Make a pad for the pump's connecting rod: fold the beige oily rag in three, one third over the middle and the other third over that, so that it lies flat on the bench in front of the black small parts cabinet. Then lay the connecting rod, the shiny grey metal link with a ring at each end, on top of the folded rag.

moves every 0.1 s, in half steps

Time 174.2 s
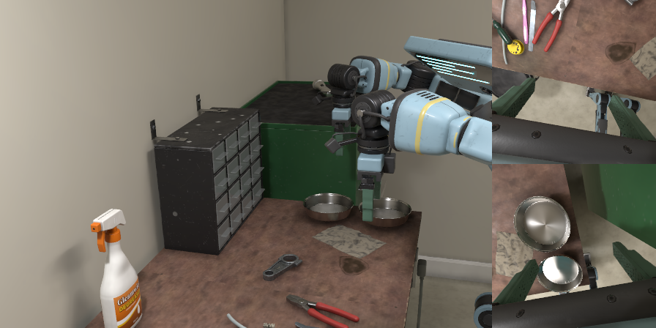C519 R567639669500600500532500595110e631596709 L561629538500600501532500595110e617584484

L500500500500500500497
L504508514500494500500
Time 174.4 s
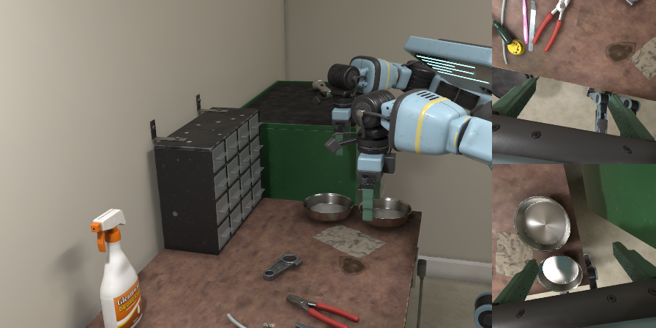C519 R567639669500600500532500595110e631596709 L561629538500600501532500595107e617584484

L509520535500486500486
L512534558500478500500
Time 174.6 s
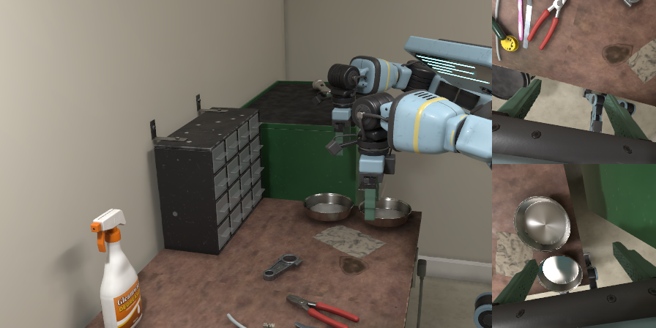C519 R567639669500600500532500595110e631596709 L563632543500600500525500597093e617583486

L515546576500468500486
L518552584500462500500
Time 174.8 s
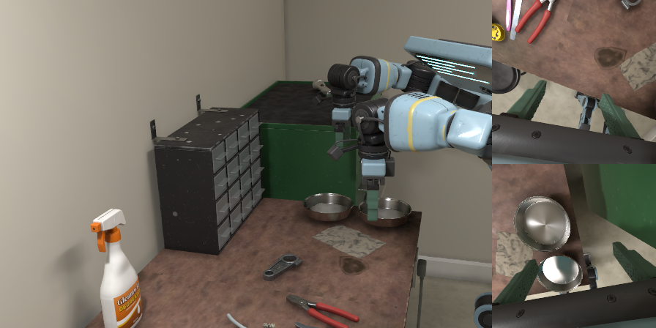C519 R567639669500600500532500595110e631596709 L564637551500600500512500599080e614580490

L519554585500462500486
L520558587500462500500
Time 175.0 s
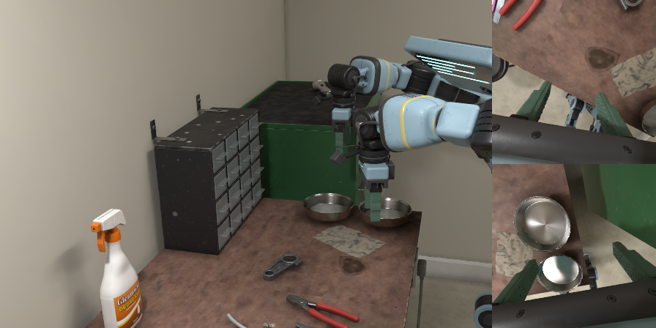C519 R567639669500600500532500595110e631596709 L566643561500600500498500600066e611575496

L519560585500462500485
L518560582501460502500e454490565
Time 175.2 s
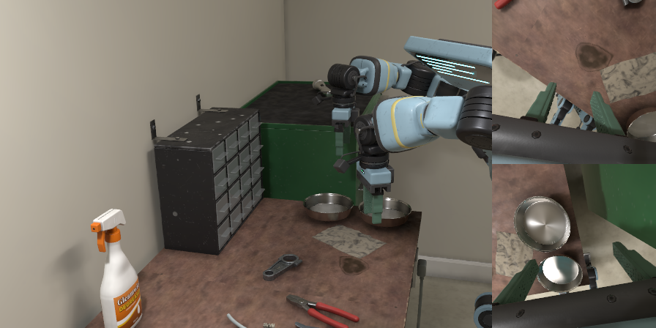C519 R567639669500600500532500595110e631596709 L569650570500600499484501599051e607572504

L517562580503460501486e445516554
L516568578503462501500e437536551
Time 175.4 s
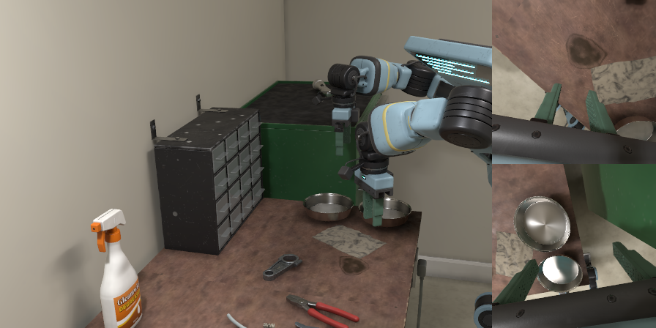C519 R567639669500600500532500595110e631596709 L571657578500600500470500595038e601573510

L514572574501462502494e433548552
L512576569501460502500e436556549
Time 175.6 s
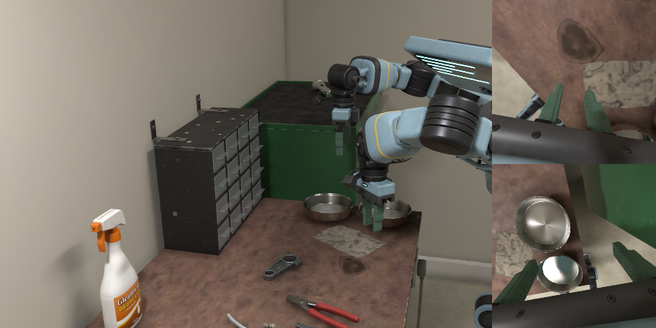C519 R567639669500600500532500595110e631596709 L572665586500600499456501590032e594578516

L510580559503460501500e441566545
L507574543503466501500e452568531
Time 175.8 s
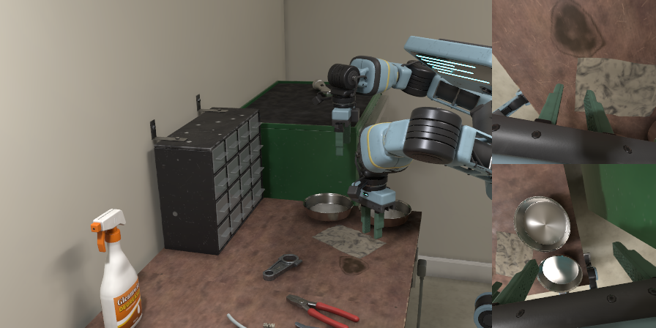C519 R567639669500600500532500595110e631596709 L574674592500600500444501583032e587585521

L502560525503474501500e468556516
L499538509501484502500e482538508
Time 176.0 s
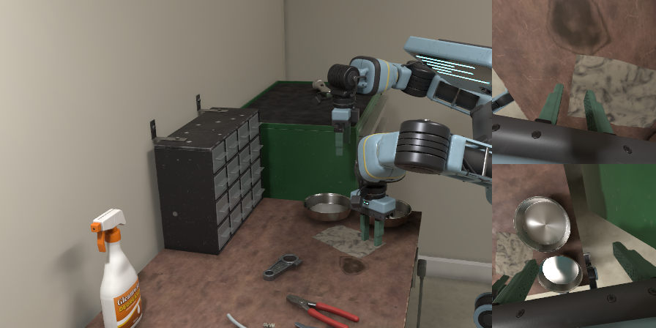C519 R567639669500600500532500595110e631596709 L574680594500600500437500578032e583591524

L499516503e493516499
hold
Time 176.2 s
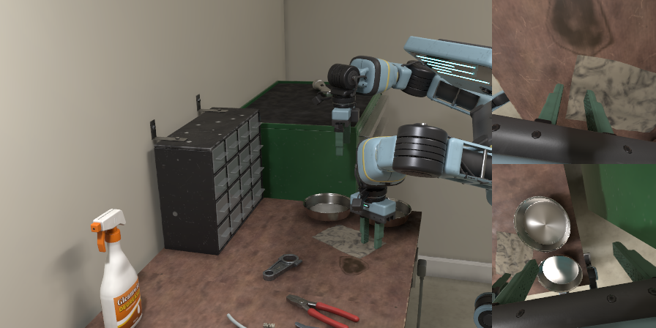C519 R567639669500600500532500595110e631596709 L574681594500600500436500577032e582593524

hold
L501516502500498500500e493520499
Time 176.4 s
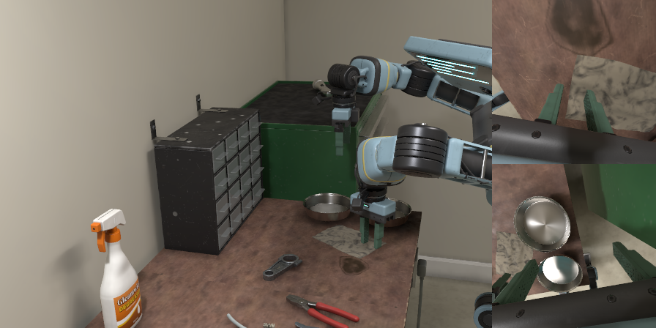C519 R567639669500600500532500595110e631596709 L574681594499600500436500577032e582593524

L503534503500496500500e486540497
L503538501500496500500e486546497
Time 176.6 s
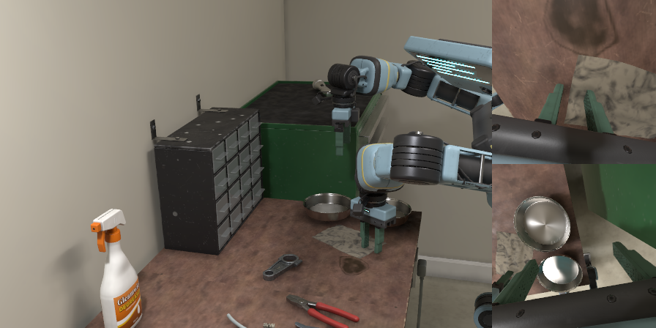C519 R567639669500600500532500595110e631596709 L575685595500600500435500576032e581597524

L500530500500496500500e489540496
L501524497e493528494
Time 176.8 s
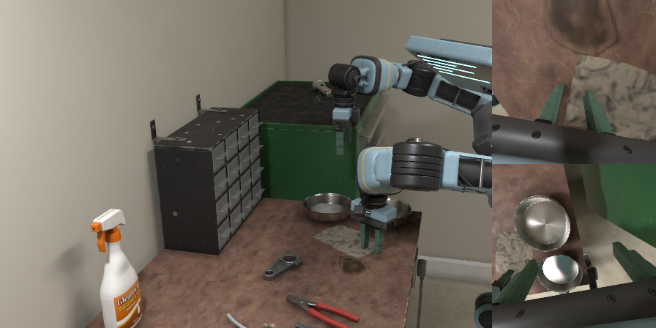C519 R567638668500600500532500595110e631596709 L575685595499600501434498575032e580601523

hold
hold
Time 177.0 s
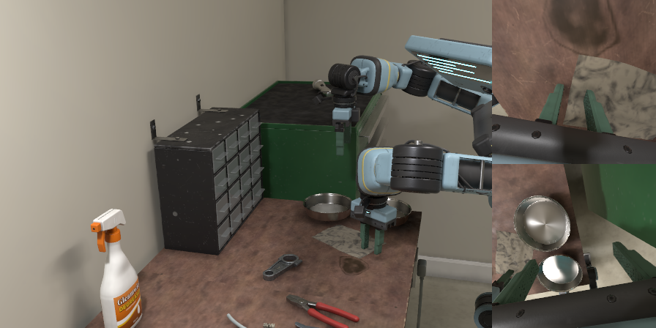C519 R567639668500600500532500595110e631596709 L575685595499600501434498575031e580602522

L501524497
L501522497497500497490
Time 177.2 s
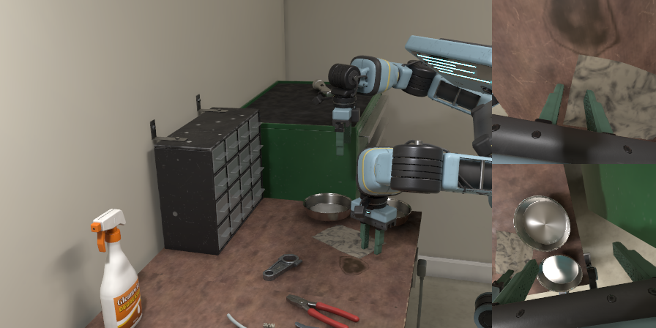C519 R567639668500600500532500595110e631596709 L575685595498600501434498575031e580602522

L500514496
L504506494497500497482
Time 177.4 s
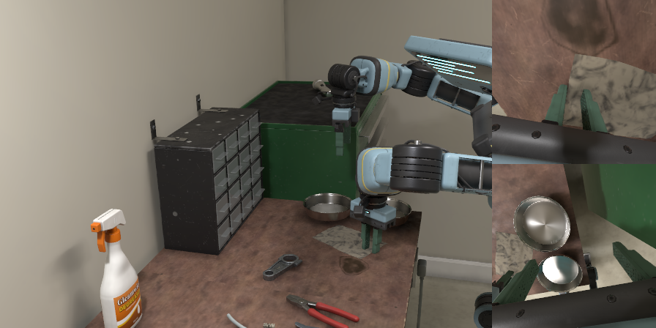C519 R567639669500600500532500595110e631596709 L574685595499600502434498575015e580602522

L507506491
L506506493497500497495
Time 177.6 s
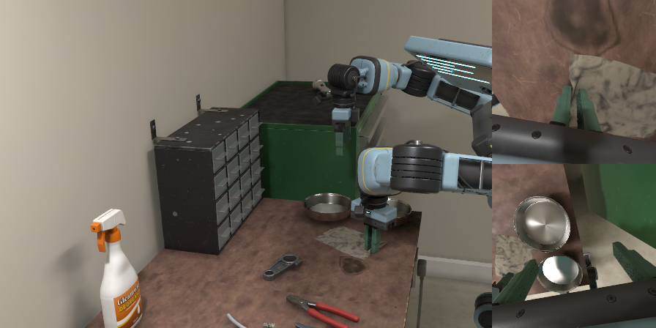C519 R567639669500600500532500595110e631596709 L575685595499600501434498575004e580601522

L506506493497500497495
hold
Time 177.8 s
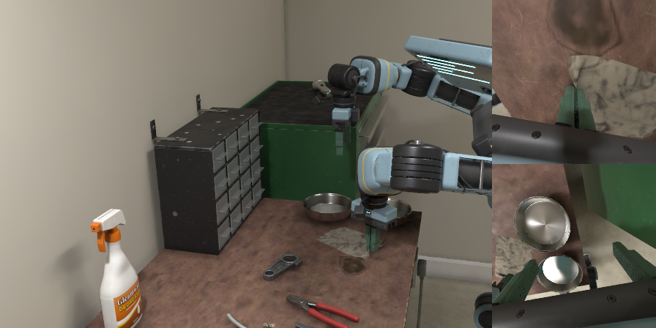C519 R567639669500600500532500595110e631596709 L575685594499600501433499575002e580601522

hold
hold
L503506497
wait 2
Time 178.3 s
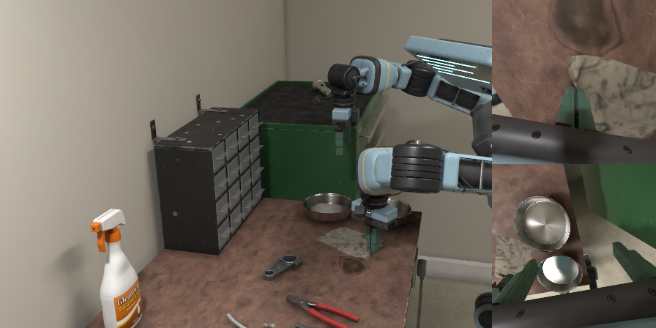C519 R567639669500600500532500595110e631596709 L575685594500600500433499575002e580601522

L498490501
L494474507
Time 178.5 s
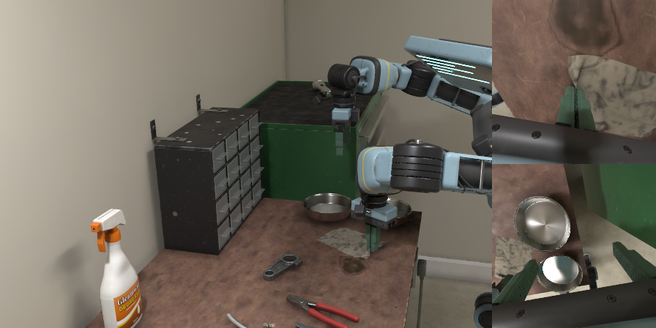C519 R567639669500600500532500595110e631596709 L575684594500600500433500575002e580601522

L486462517500502500500
L480464524
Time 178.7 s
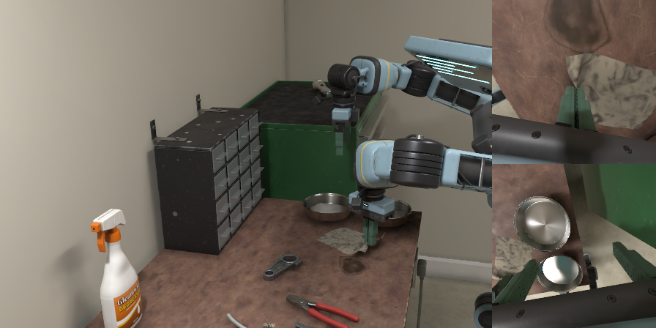C519 R567639669500600500532500595110e631596709 L573679596500600500434500575002e581599523

L473474529e494496527
L468486533e488512529
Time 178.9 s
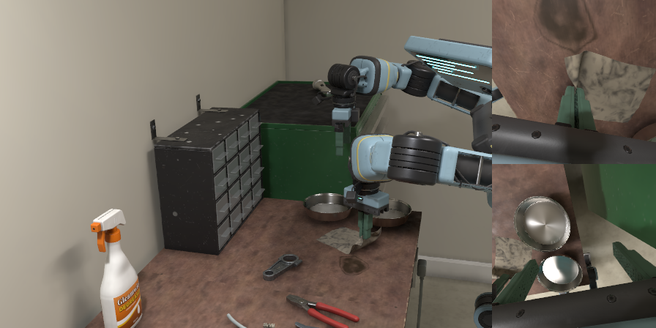C519 R567639669500600500532500595110e631596709 L571677599500600500434500575002e580598525

L467500536e484530529
L469512535e485528530
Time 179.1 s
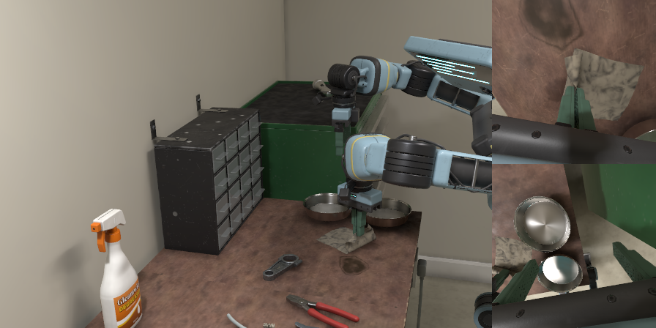C519 R567639669500600500532500595110e631596709 L567678604500600500434500575002e579601529

L473522529e484542524
Re500500500 L479522522500500500518e484560513
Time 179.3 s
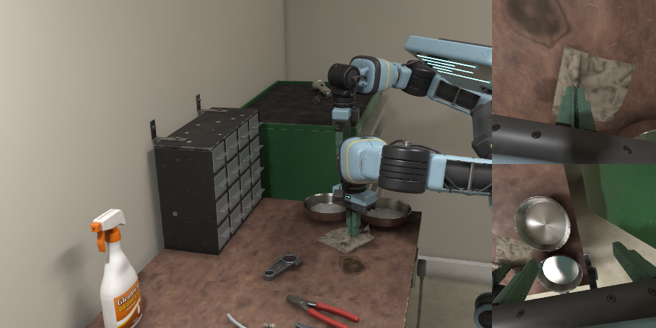C519 R567639669500600500532500595110e631595709 L564680607500600500434500575002e577605532

L487518510e491546504
Le497518499
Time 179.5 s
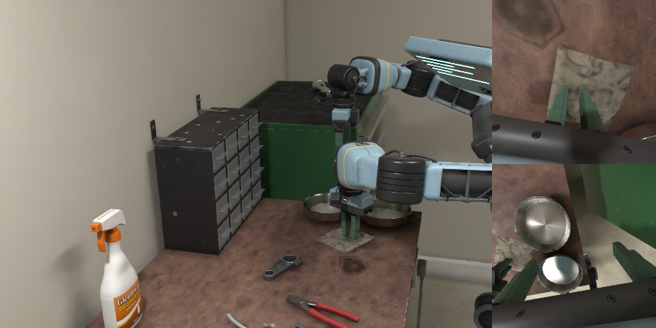C519 R567639669500600500532500595110e631596709 L563681608501600500434500575020e576611532

L500498500501500502500
hold
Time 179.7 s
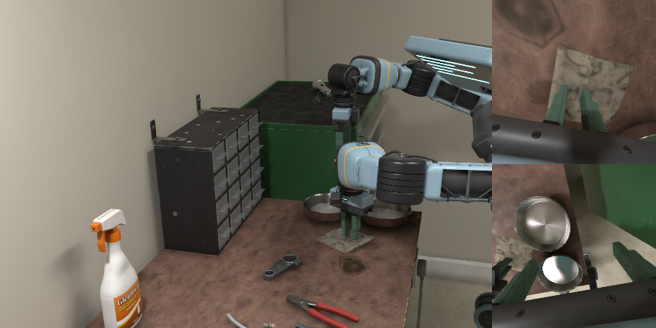C519 R567639669500600500532500595110e631596709 L563681608500600500434500575020e576611532

hold
hold
hold
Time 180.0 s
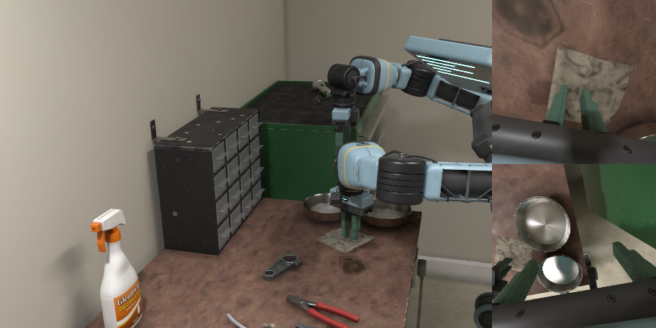C519 R567639669500600500532500595110e631596709 L563681608500600500434500575020e576611532

R496508485499494503500 L500472496499500503500
R488516468500484504486 L497442488500500504510
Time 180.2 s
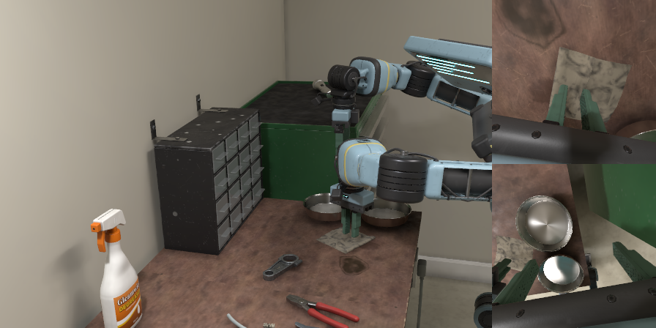C519 R566640666499600499529501596110e631596709 L563677607499600500434499575023e576609532

R486524452499474509500 L492422471501500508500
R482528442498470512479 L485420450501500508520e521466447
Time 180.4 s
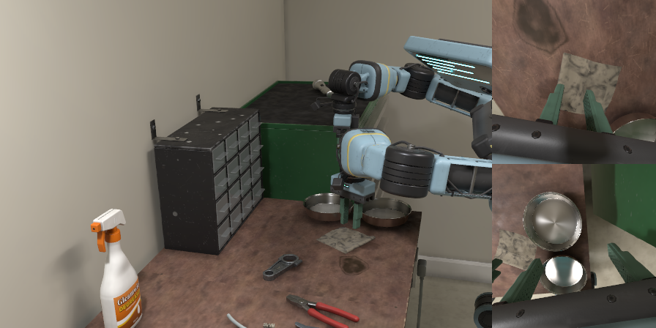C519 R564643661496600499519502598089e629597707 L562669603496600501434497575037e578605528

R479534435497466512500 L479428431501500508500e527478430
R478536433497464512488 L474442418501500508526e531488424
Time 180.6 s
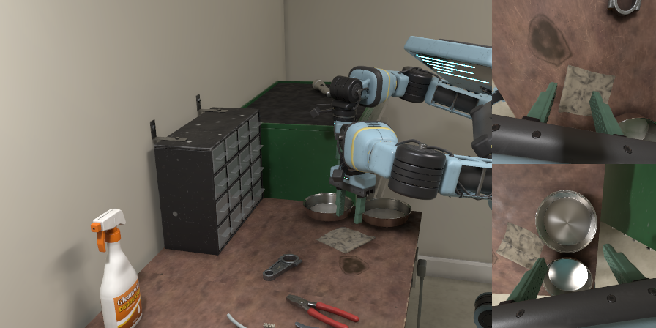C519 R562646654491600497506504600077e627599704 L559661595492600501434494575057e580602521

R478540433497464512500 L470456410501500508500e535496420
R479540435498464512488 L471466406501500508526e540500420
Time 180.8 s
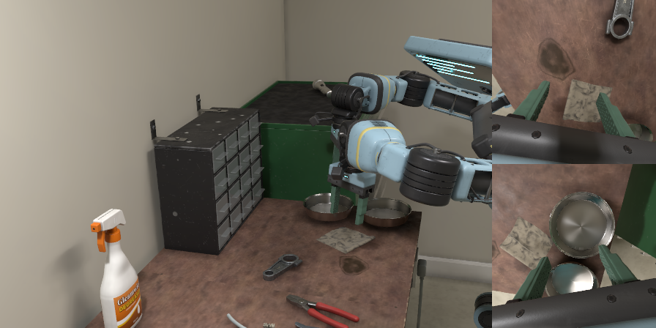C519 R560651647488599494492505600065e625602701 L556657585489599502435491575077e584602512

R479542435498464512500 L470476404501500508500e541510424
R478542438497466512487 L471482406499500507526e542512430
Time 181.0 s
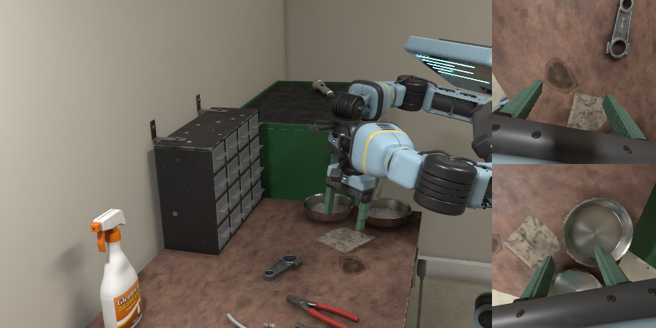C519 R557655640484598492479505598053e622604698 L552654575486599503435489575097e589603503

R479546440497466512500 L476488419501500506500e538512442
R479548441497464512488 L480492439501500506500e531510456
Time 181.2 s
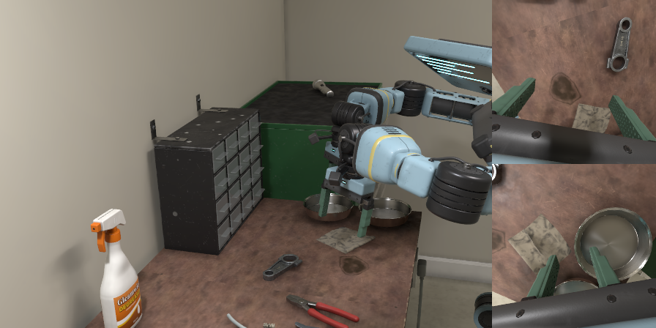C519 R555659635482598489469505595047e620608694 L550653568484599503435487575110e593604497

R482554442497464512500 L490496465e515512478
R482556449497466512497 L495500489e504504494
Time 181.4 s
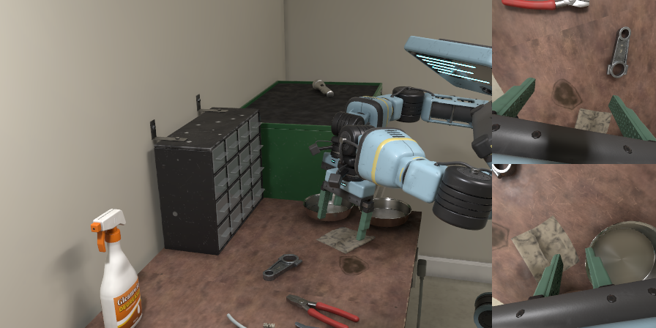C519 R553665628479597486456504590035e619612691 L549653564483598503435486575110e595605494

R485556459497466514500 Le500500500
R488556468497466514500
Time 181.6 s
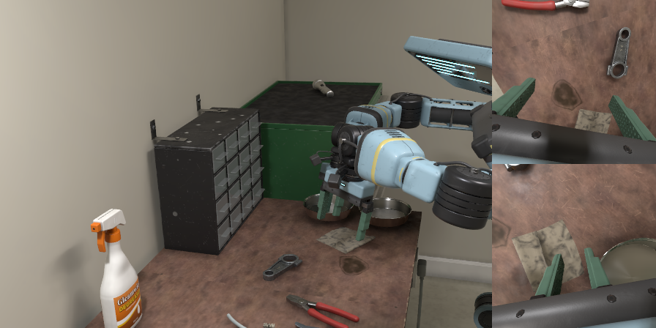C519 R551672623476595481442502582032e618616689 L549653564483598503435486575110e595605494

R494548481498472510500
R498534490498482505500
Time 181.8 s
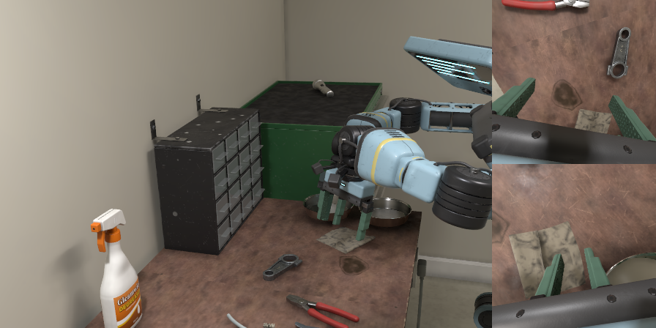C519 R551677621475594478435501576032e617620689 L548653564483598503435487575110e595605494

R499518498499490503500
hold
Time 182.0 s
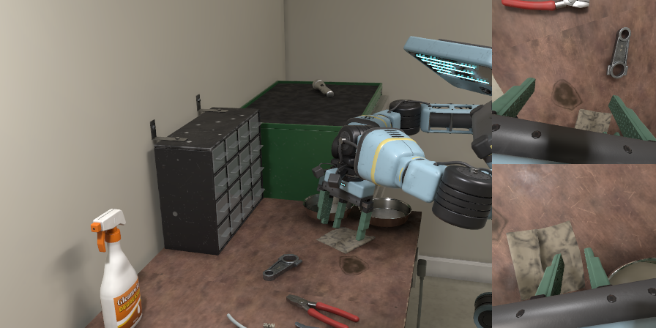C519 R551679621475594477432500574032e617622689 L549653564483598503435487575110e595605494

hold
hold
R496514502504500498500
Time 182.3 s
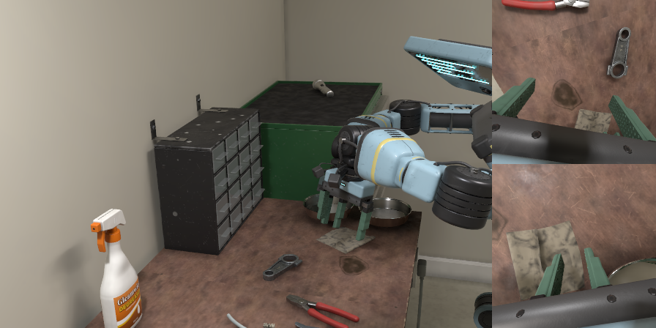C519 R551679621475594477432500574032e617622689 L549653564483598503435487575110e595605494

R494528501505500496500
R496534500505498496500
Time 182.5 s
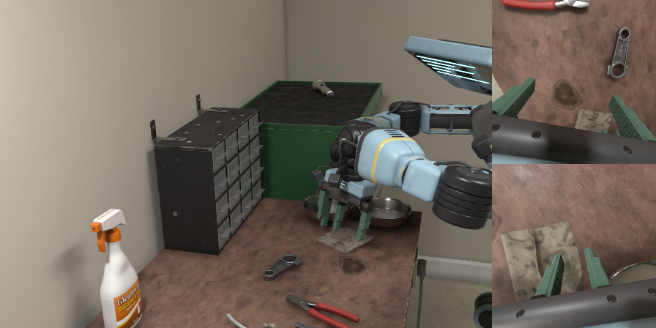C519 R550682621476595479432500574032e617623688 L549653564483598503435487575110e595605494

R498526501503498497500
R500514500
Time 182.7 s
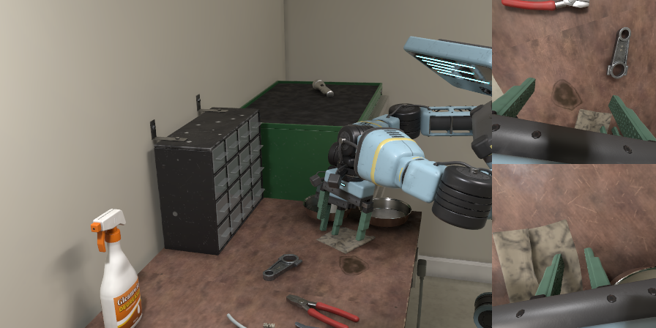C519 R550684621478595479432500573032e617624686 L549653564483598503435487575110e595605494

hold
hold
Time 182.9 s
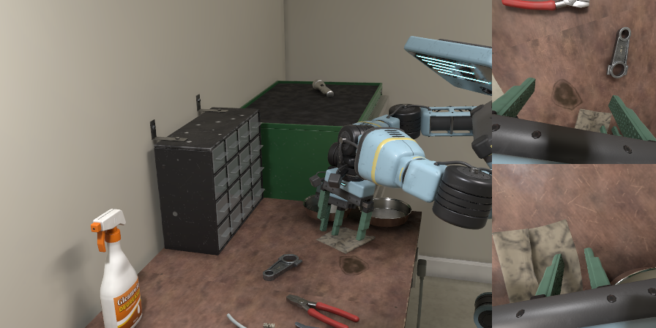C519 R550684621478595479432500573032e616624686 L549653564483598503435486575110e595605494

R503506497500500500489
R506506493500500500478
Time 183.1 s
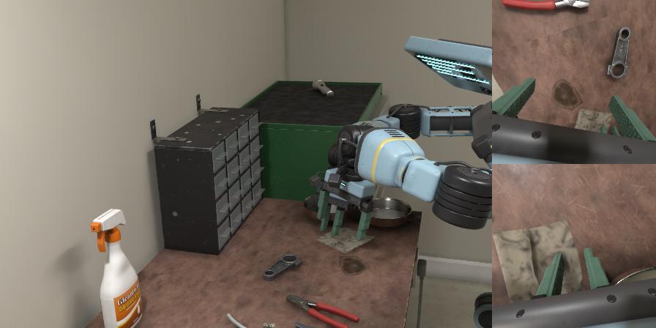C519 R550684621478595479432500573024e616624686 L549653564483598503435487575110e595605494

R506506493
R506506493502500499495 L500500500
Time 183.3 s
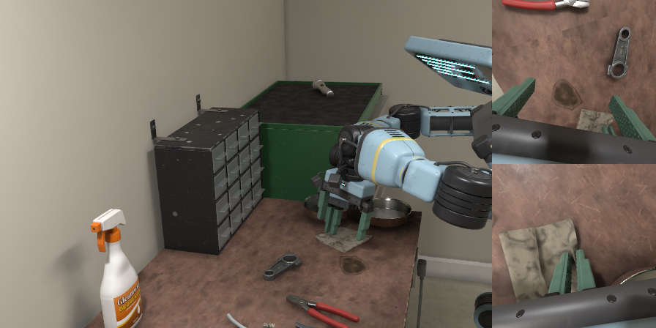C519 R551684620478595479432500573009e616624686 L549653564483598503435486575110e595605494

R508506492500500500495
R508506492
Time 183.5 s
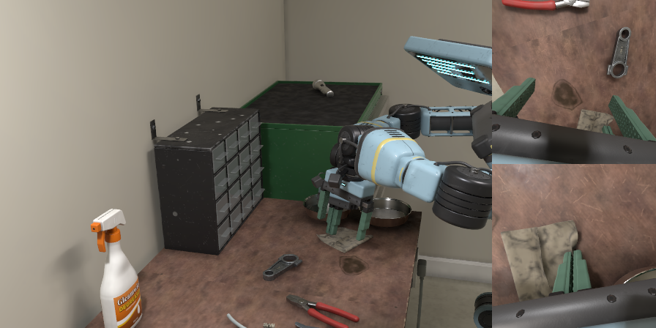C519 R551684619478595479432500573002e616624686 L549653564483598503435487575110e595605494

R507506495
hold
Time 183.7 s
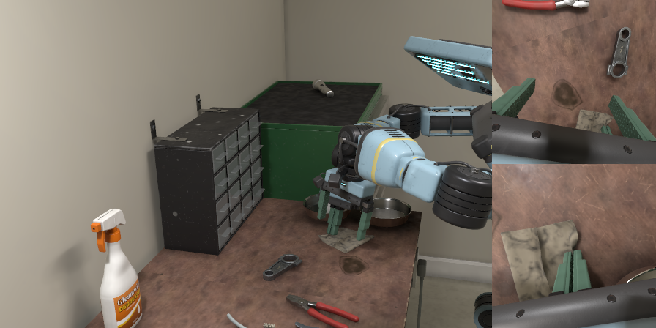C519 R552684619478595479432500573002e616624686 L549653564483598503435487575110e595605494

hold
R506488493
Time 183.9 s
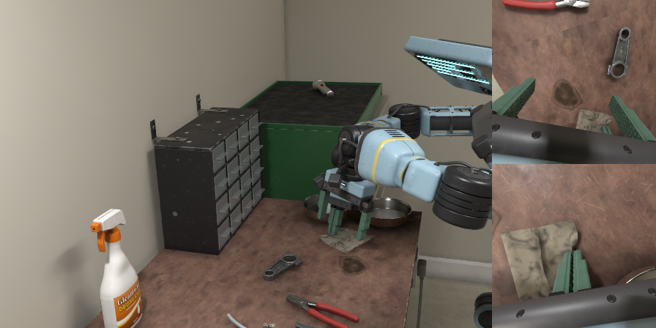C519 R552684619478595479432500573002e616624686 L549653564483598503435487575110e595605494

R512472488
R518462481
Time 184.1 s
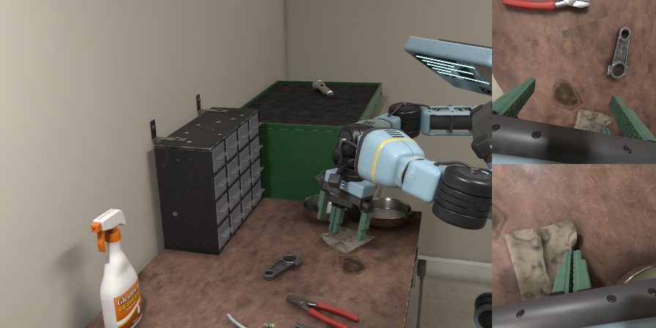C519 R553682618478595479432500573002e616622686 L549653564483598503435487575110e595605494

R523464477
R528472469
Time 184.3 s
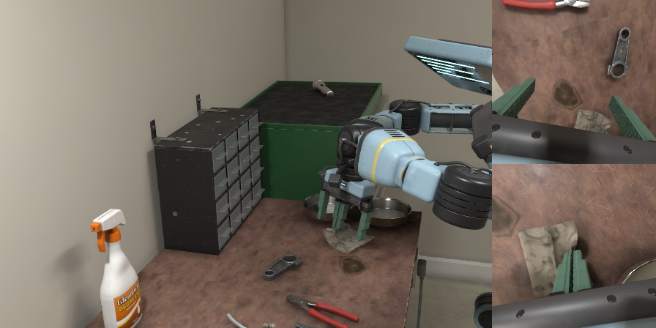C519 R555678615478595479432500573002e616620686 L549653564483598503435487575110e595605494

R533486464
R534502464
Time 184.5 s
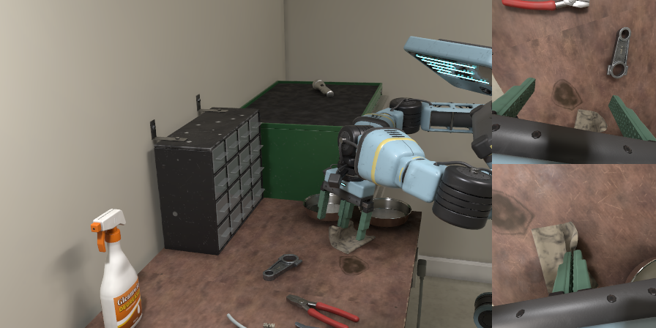C519 R559676611478595479432500573002e616619685 L549653564483598503435487575110e595605494

R532514467
R527522471
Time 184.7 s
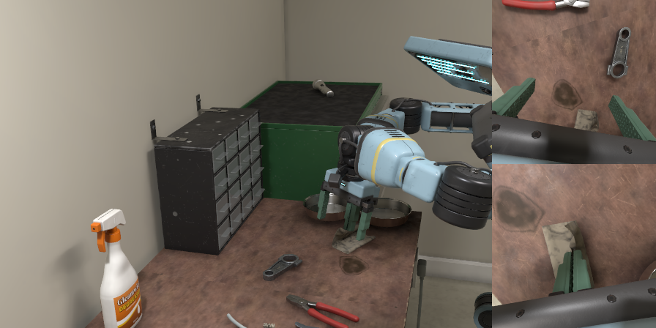C519 R562677608478595479432500573002e616619684 L549653564483598503435487575110e595605494

R521524478500500500518
R513516486
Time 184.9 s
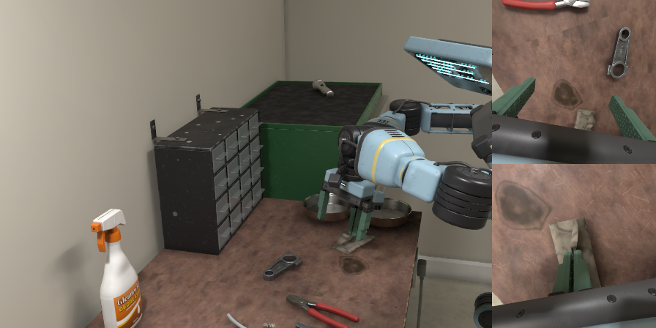C519 R565680605478595479432500573009e616620682 L549653564483598503435487575110e595605494

hold
hold
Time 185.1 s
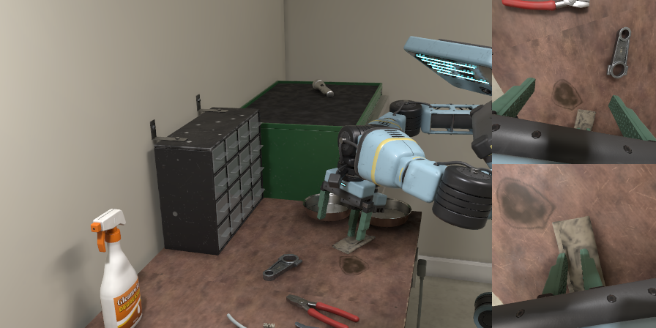C519 R565680604478595479432500573020e616620682 L549653564483598503435487575110e595605494

hold
hold
R501472506 L475510508500496496492
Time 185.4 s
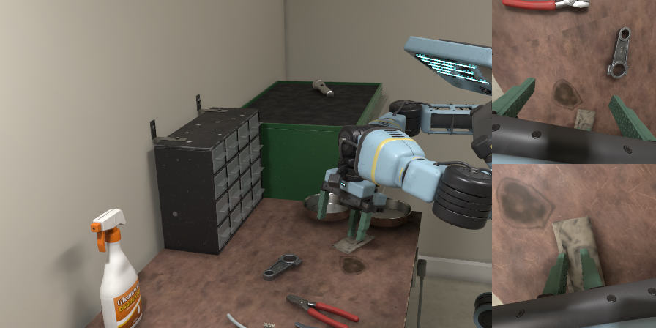C519 R565680604478595479432500573020e616620682 L548653564483598503435487575109e595605494

R504442514500500500510e506458515 L451520517499494494477
R507422532e512448532 L429532526499492492500
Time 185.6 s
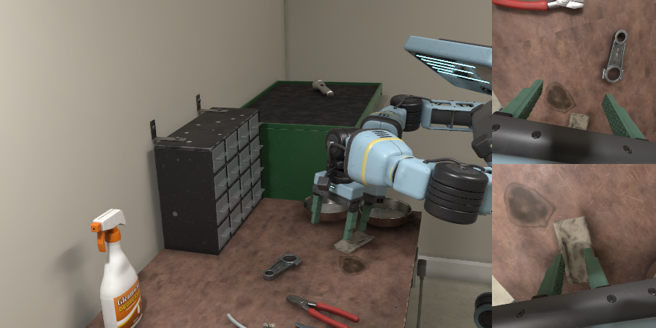C519 R566672606478595479432500573030e616616684 L542655566486599502433489573087e592605498

R514420548500500500521 L417542529500490489483
R519430570 L411552531500490489500
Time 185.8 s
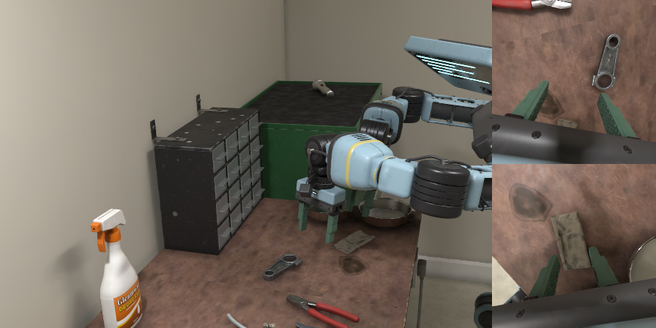C519 R568664612478595479432500573050e618611689 L532661569490600501429492570071e587605505

R522442582502500499526 L411552531501490491483e452526581
R524456592 L420560528498490490500
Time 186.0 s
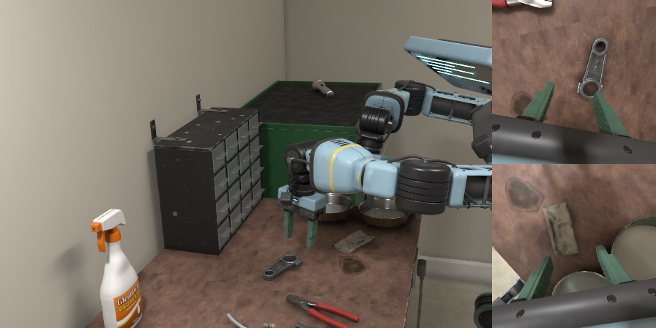C519 R570658622478595480432499573070e621608697 L523666573494600501427495568056e582608514

R526468596500500500526 L430568524498490490500
R527476599 L451564517499492492500
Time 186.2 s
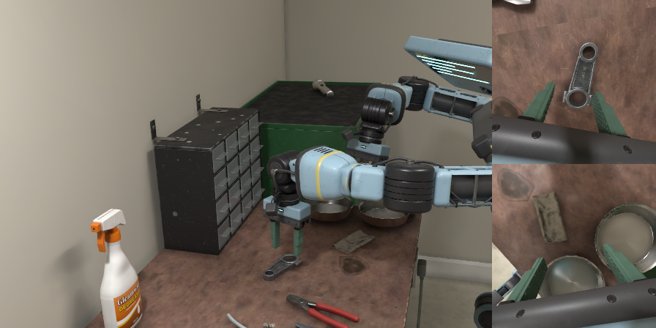C519 R573655633477595479432500573090e626607706 L516674575498600500424499565056e578611524

R526482597499500498526 L474550511500494496500
R522488582 L491528504501496497500
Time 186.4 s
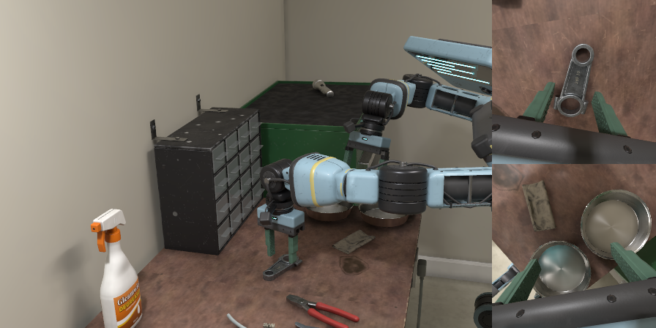C519 R576653643478595479432500573110e631607715 L514679576500600500423500564056e576614528

R518494562
R510498535502500499500
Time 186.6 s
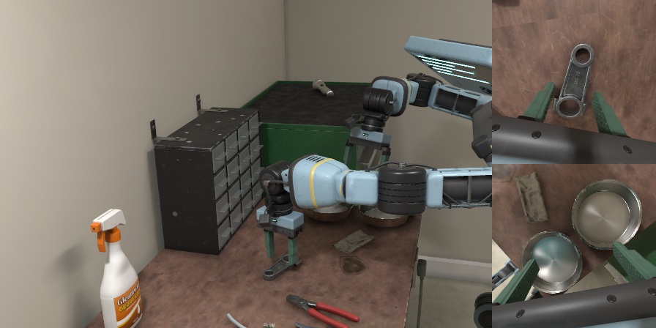C519 R578652649478595479432500573110e636608720 L514679576500600500423500563056e576615529

hold
L499500498
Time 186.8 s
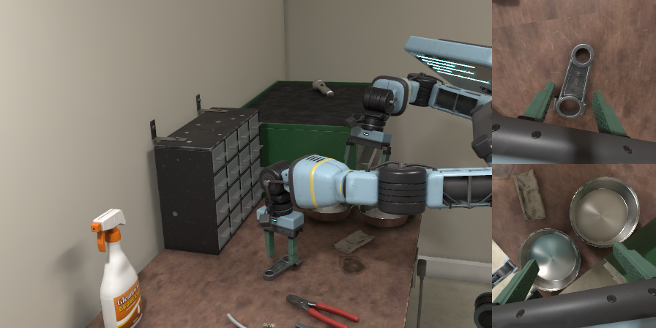C519 R578652649478595480432500573110e636608721 L514679576500600500423500563056e576615529

hold
L500502500
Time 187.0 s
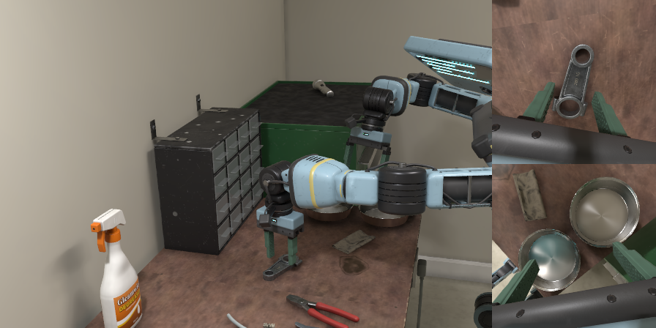C519 R578652649478595480432500573110e636608721 L514679576500600500423500563056e576615529

L500516500
R500500500 L502530499500498500500
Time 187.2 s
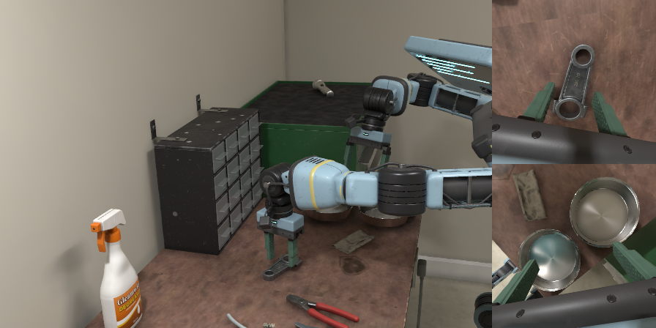C519 R578652649478595480432500573110e636608721 L514681576500600500422500563056e576616529

L502534499
L500528500
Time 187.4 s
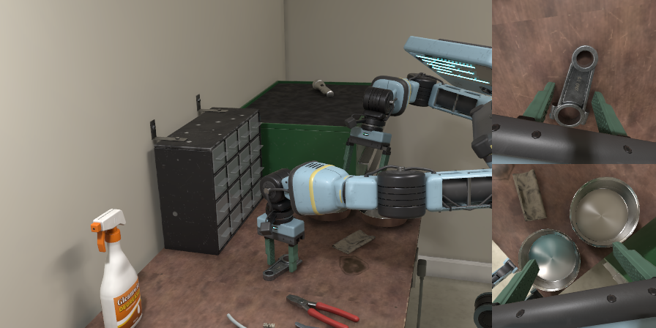C519 R578653649478595480432500573110e636608721 L514684576500600500422500563056e576617529

L500516500
hold
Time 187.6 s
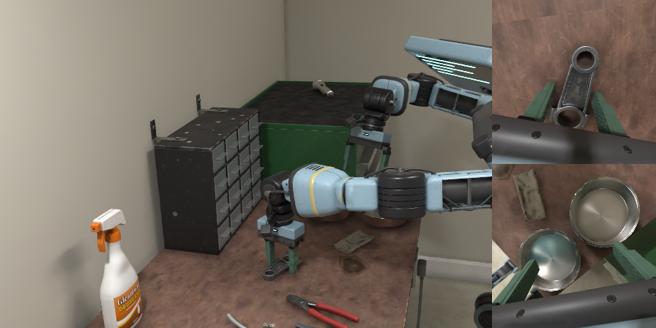C519 R578652649478595480432500573110e636608721 L514686576500600500422500563056e576618529

hold
L500504500500500500460
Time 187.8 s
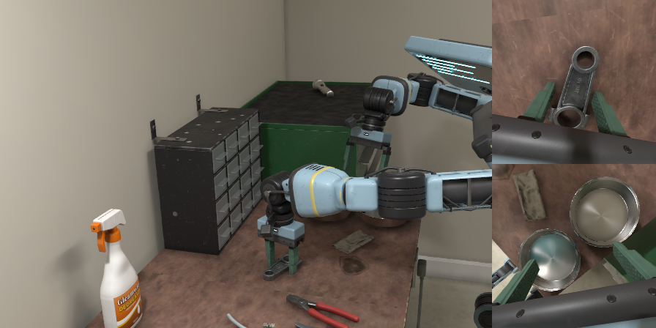C519 R578652649478595480432500573110e636608721 L514686576500600500422500563055e576618529

L500504500500500500460
L500504500499500498460
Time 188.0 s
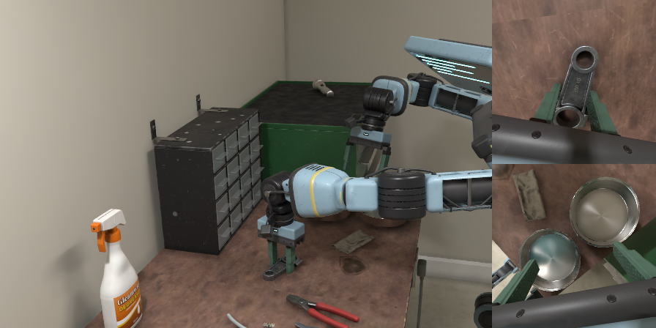C519 R578652649478595480432500573110e636608721 L514686576500600501422499562039e576618529

L500504500497500499490
L500504500498500501490
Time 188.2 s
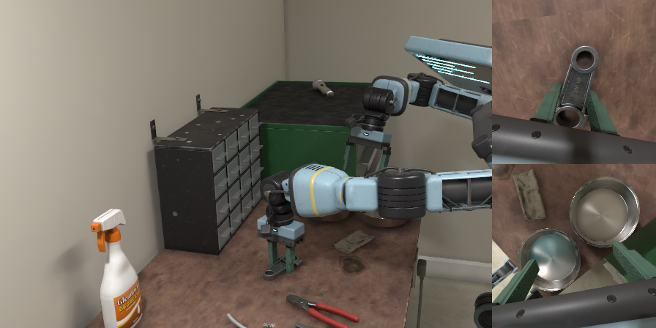C519 R578652649478595480432500573110e636608721 L514686576500600500422500562039e575618529

L500504500500500500490
hold
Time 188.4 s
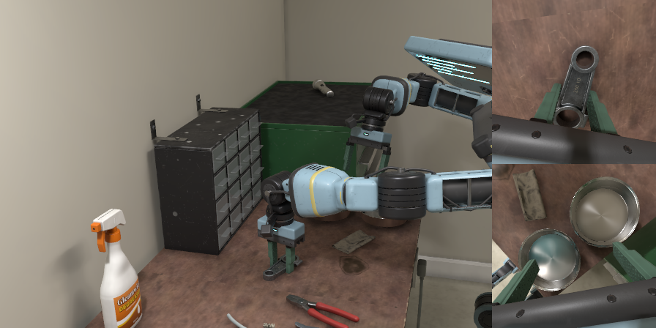C519 R578652649478595480432500573110e636608721 L514686576500600501422499562039e576618529

hold
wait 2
L506484504
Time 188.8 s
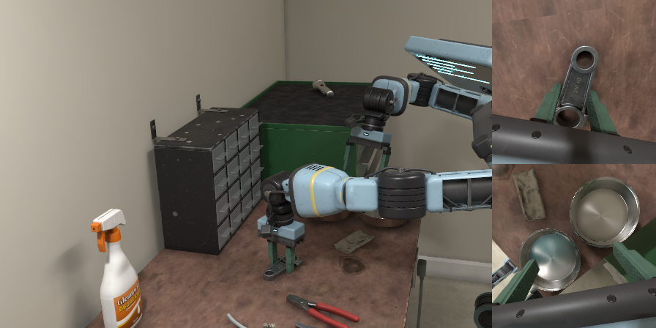C519 R578652649478595480432500573110e636608721 L514686576500600500422499562039e576618529

L517466508499502498500
L536452524500504500500
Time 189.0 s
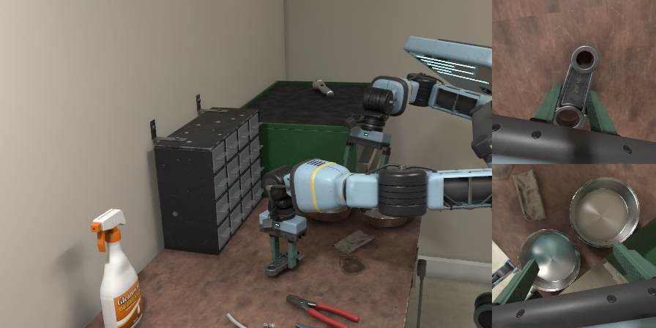C519 R578653649478595480432500573110e636608721 L517681577500600500422500563039e576616528

L560452538500506500500
L578462549500506500500e508478479
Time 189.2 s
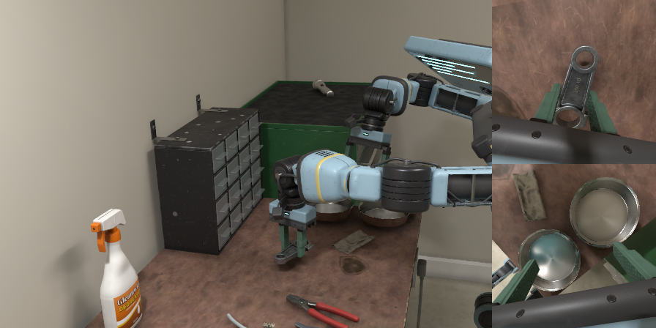C519 R578652649478595480432500573110e636608721 L524676582500600500424500565039e577612526

L586474554500506500500e505482487
L590484557500506500500e505486491
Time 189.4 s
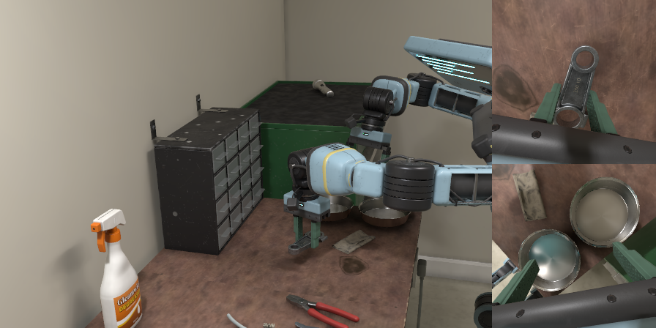C519 R578652649478595480432500573110e636608721 L534674588499600500425500567039e578611524

L590490557500506500500
L591494559500506500500
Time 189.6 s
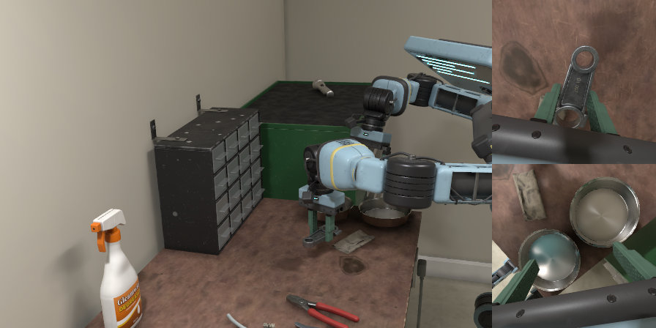C519 R578653649478595480432500573110e636608721 L544673594499600500427499568039e578609524

L591498559500506500500
L590510557499506498500
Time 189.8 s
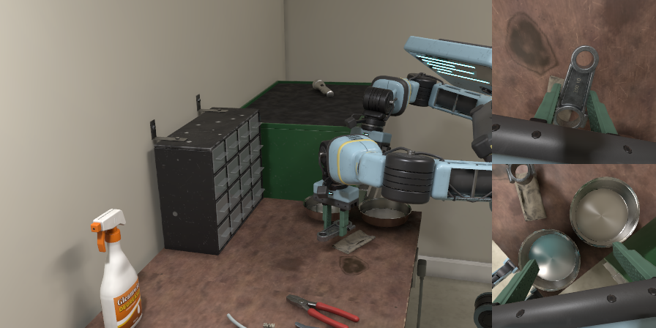C519 R578652649478595480432500573110e636608721 L554673600499600500428499570039e578607526

L584520553499506498500e490506528
L562536539
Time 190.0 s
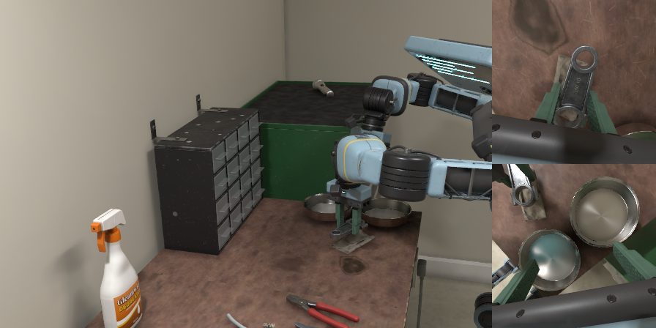C519 R578652649478595480432500573110e636608721 L563676606500600499430500571039e577608530

L536548524
L515546511502500499500
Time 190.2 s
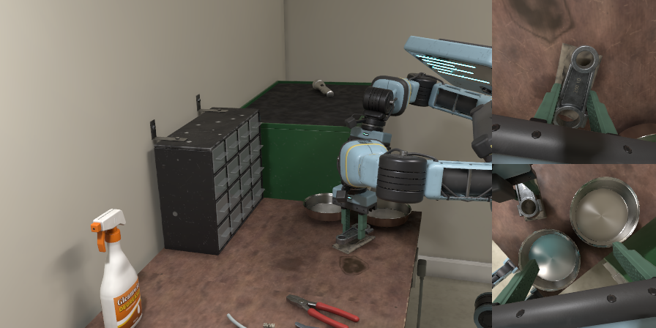C519 R578652649478595480432500573110e636608721 L566681608500600499430500571039e576610532

L504532505e496524502
Re502492499 L500516500
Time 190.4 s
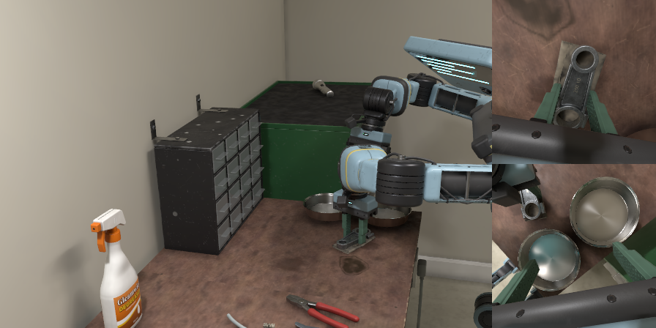C519 R578653649478595480432500573110e636608721 L566684608500600500430500571039e575612532

hold
hold
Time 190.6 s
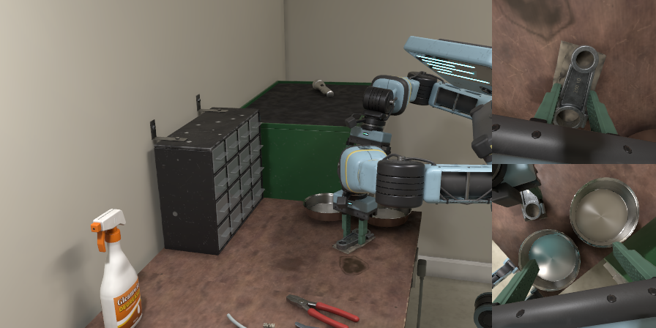C519 R578652649478595480432500573110e637606721 L566684608500600500430500571039e575613532

hold
L500500500500500500512
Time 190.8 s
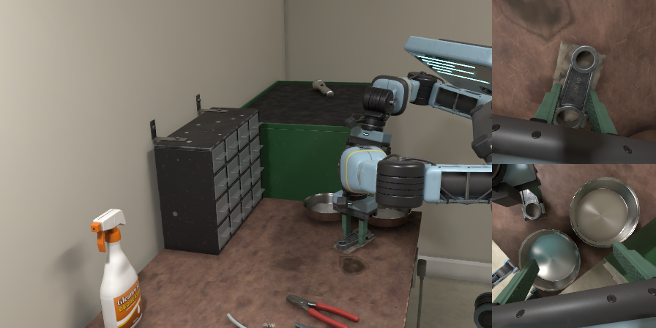C519 R578652649478595480432500573110e637607721 L566685608500600500430500571040e575613532

hold
hold
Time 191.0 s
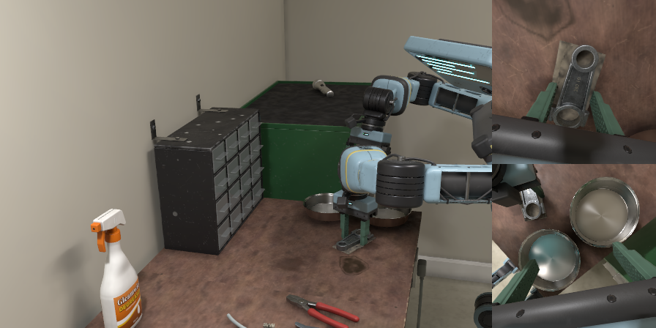C519 R578652649478595480432500573110e637607721 L566684608500600500430500571051e575613532

hold
L499498498
L501478497
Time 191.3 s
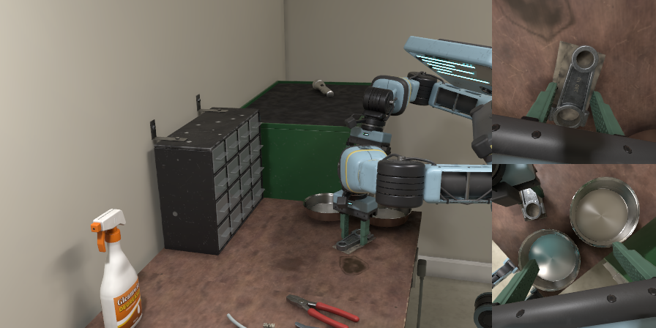C519 R578653649478595480432500573110e636607721 L566684608500600500430500571051e575613532

L505454496500500500505
L512432486501500502500
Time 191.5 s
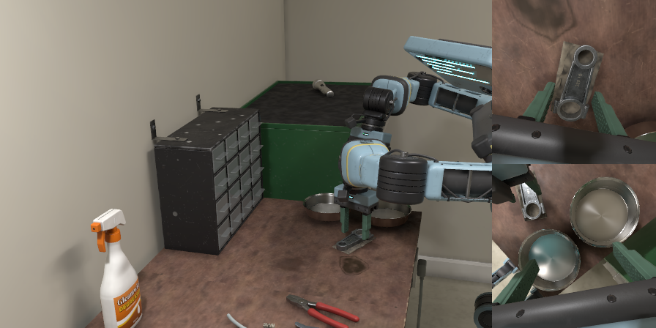C519 R578653649478595480432500573110e636607721 L566678607500600500430500571056e576610531

L518420475502500504518e515466463
L528422460503500507500
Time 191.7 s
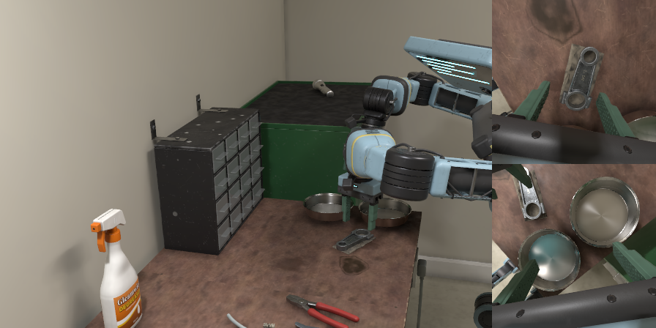C519 R578653649478595480432500573110e636607721 L569669604498600501430498571074e578606527

L538432447506500513522
L546444439506500515500
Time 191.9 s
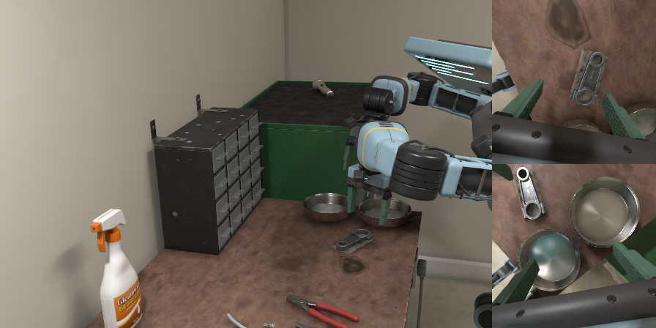C519 R578653649478595480432500573110e636607721 L572663599494600503430494571088e581602520

L549458436506500513522
L540472441507500510500e536498432
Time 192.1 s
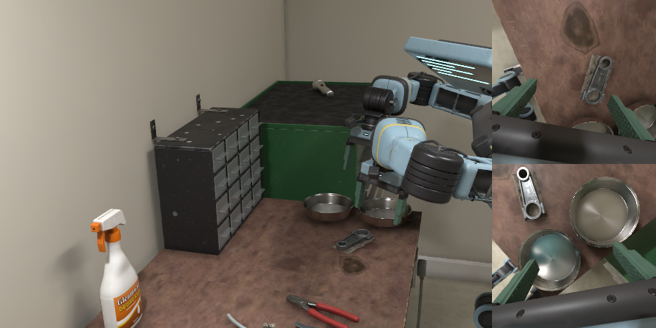C519 R578652649478595480432500573110e636607721 L578657591488599506431487571110e585600511

L532482454506500508500e530506444
L518492475502500506500
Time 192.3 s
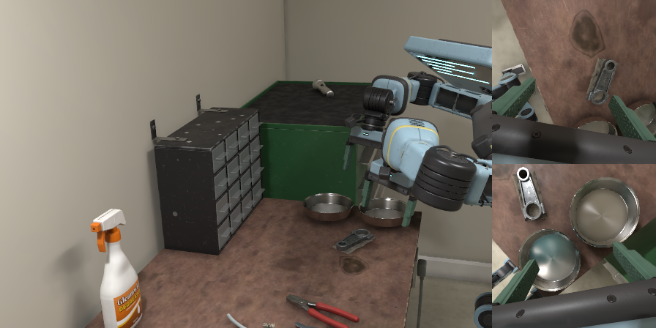C519 R578652649478595480432500573110e637607721 L581656586485598508431483571110e588601505

L506498493
hold
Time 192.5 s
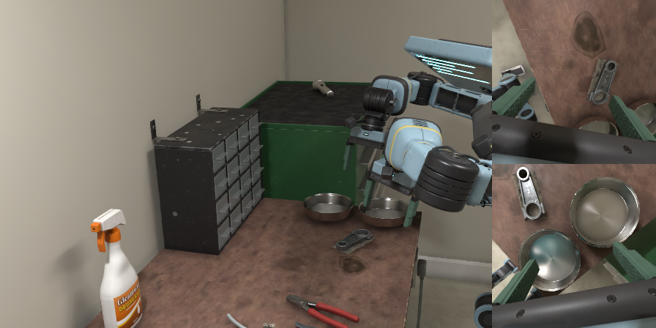C519 R578653649478595480432500573110e636607721 L581656586484598508431483571110e589601504

hold
hold
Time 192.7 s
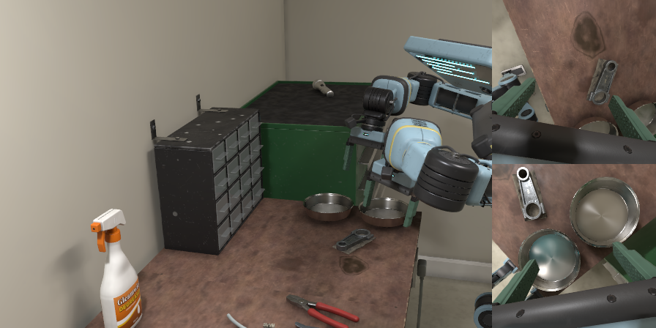C519 R578653649478595480432500573110e636607721 L581656586484598508431483571110e589601504

L500500500
hold
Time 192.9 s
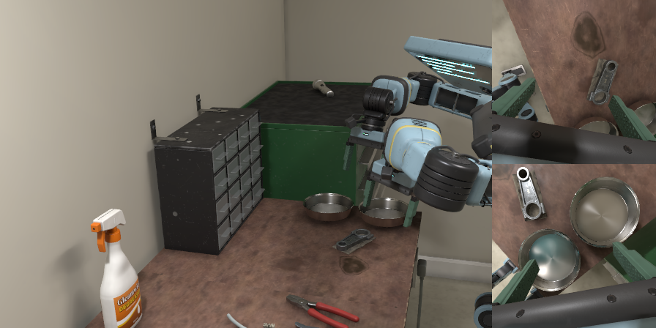C519 R578652649478595480432500573110e636607721 L581656586484598508431483571110e589601504

hold
hold
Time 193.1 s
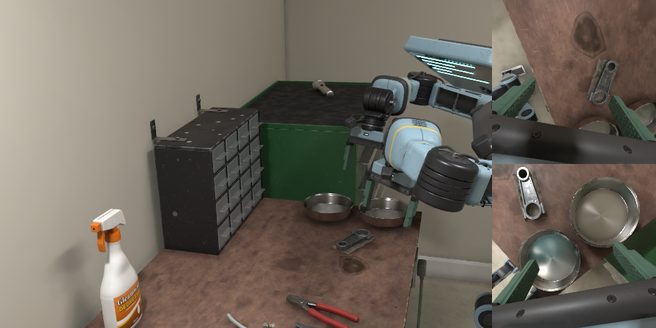C519 R578652649478595480432500573110e636607721 L581656586484598508431483571110e589601504

hold
hold
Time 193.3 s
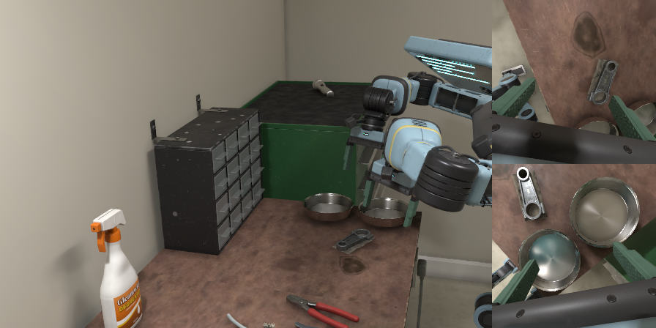C519 R578652649478595480432500573110e636607721 L581656586484598508431483571110e589601504

done
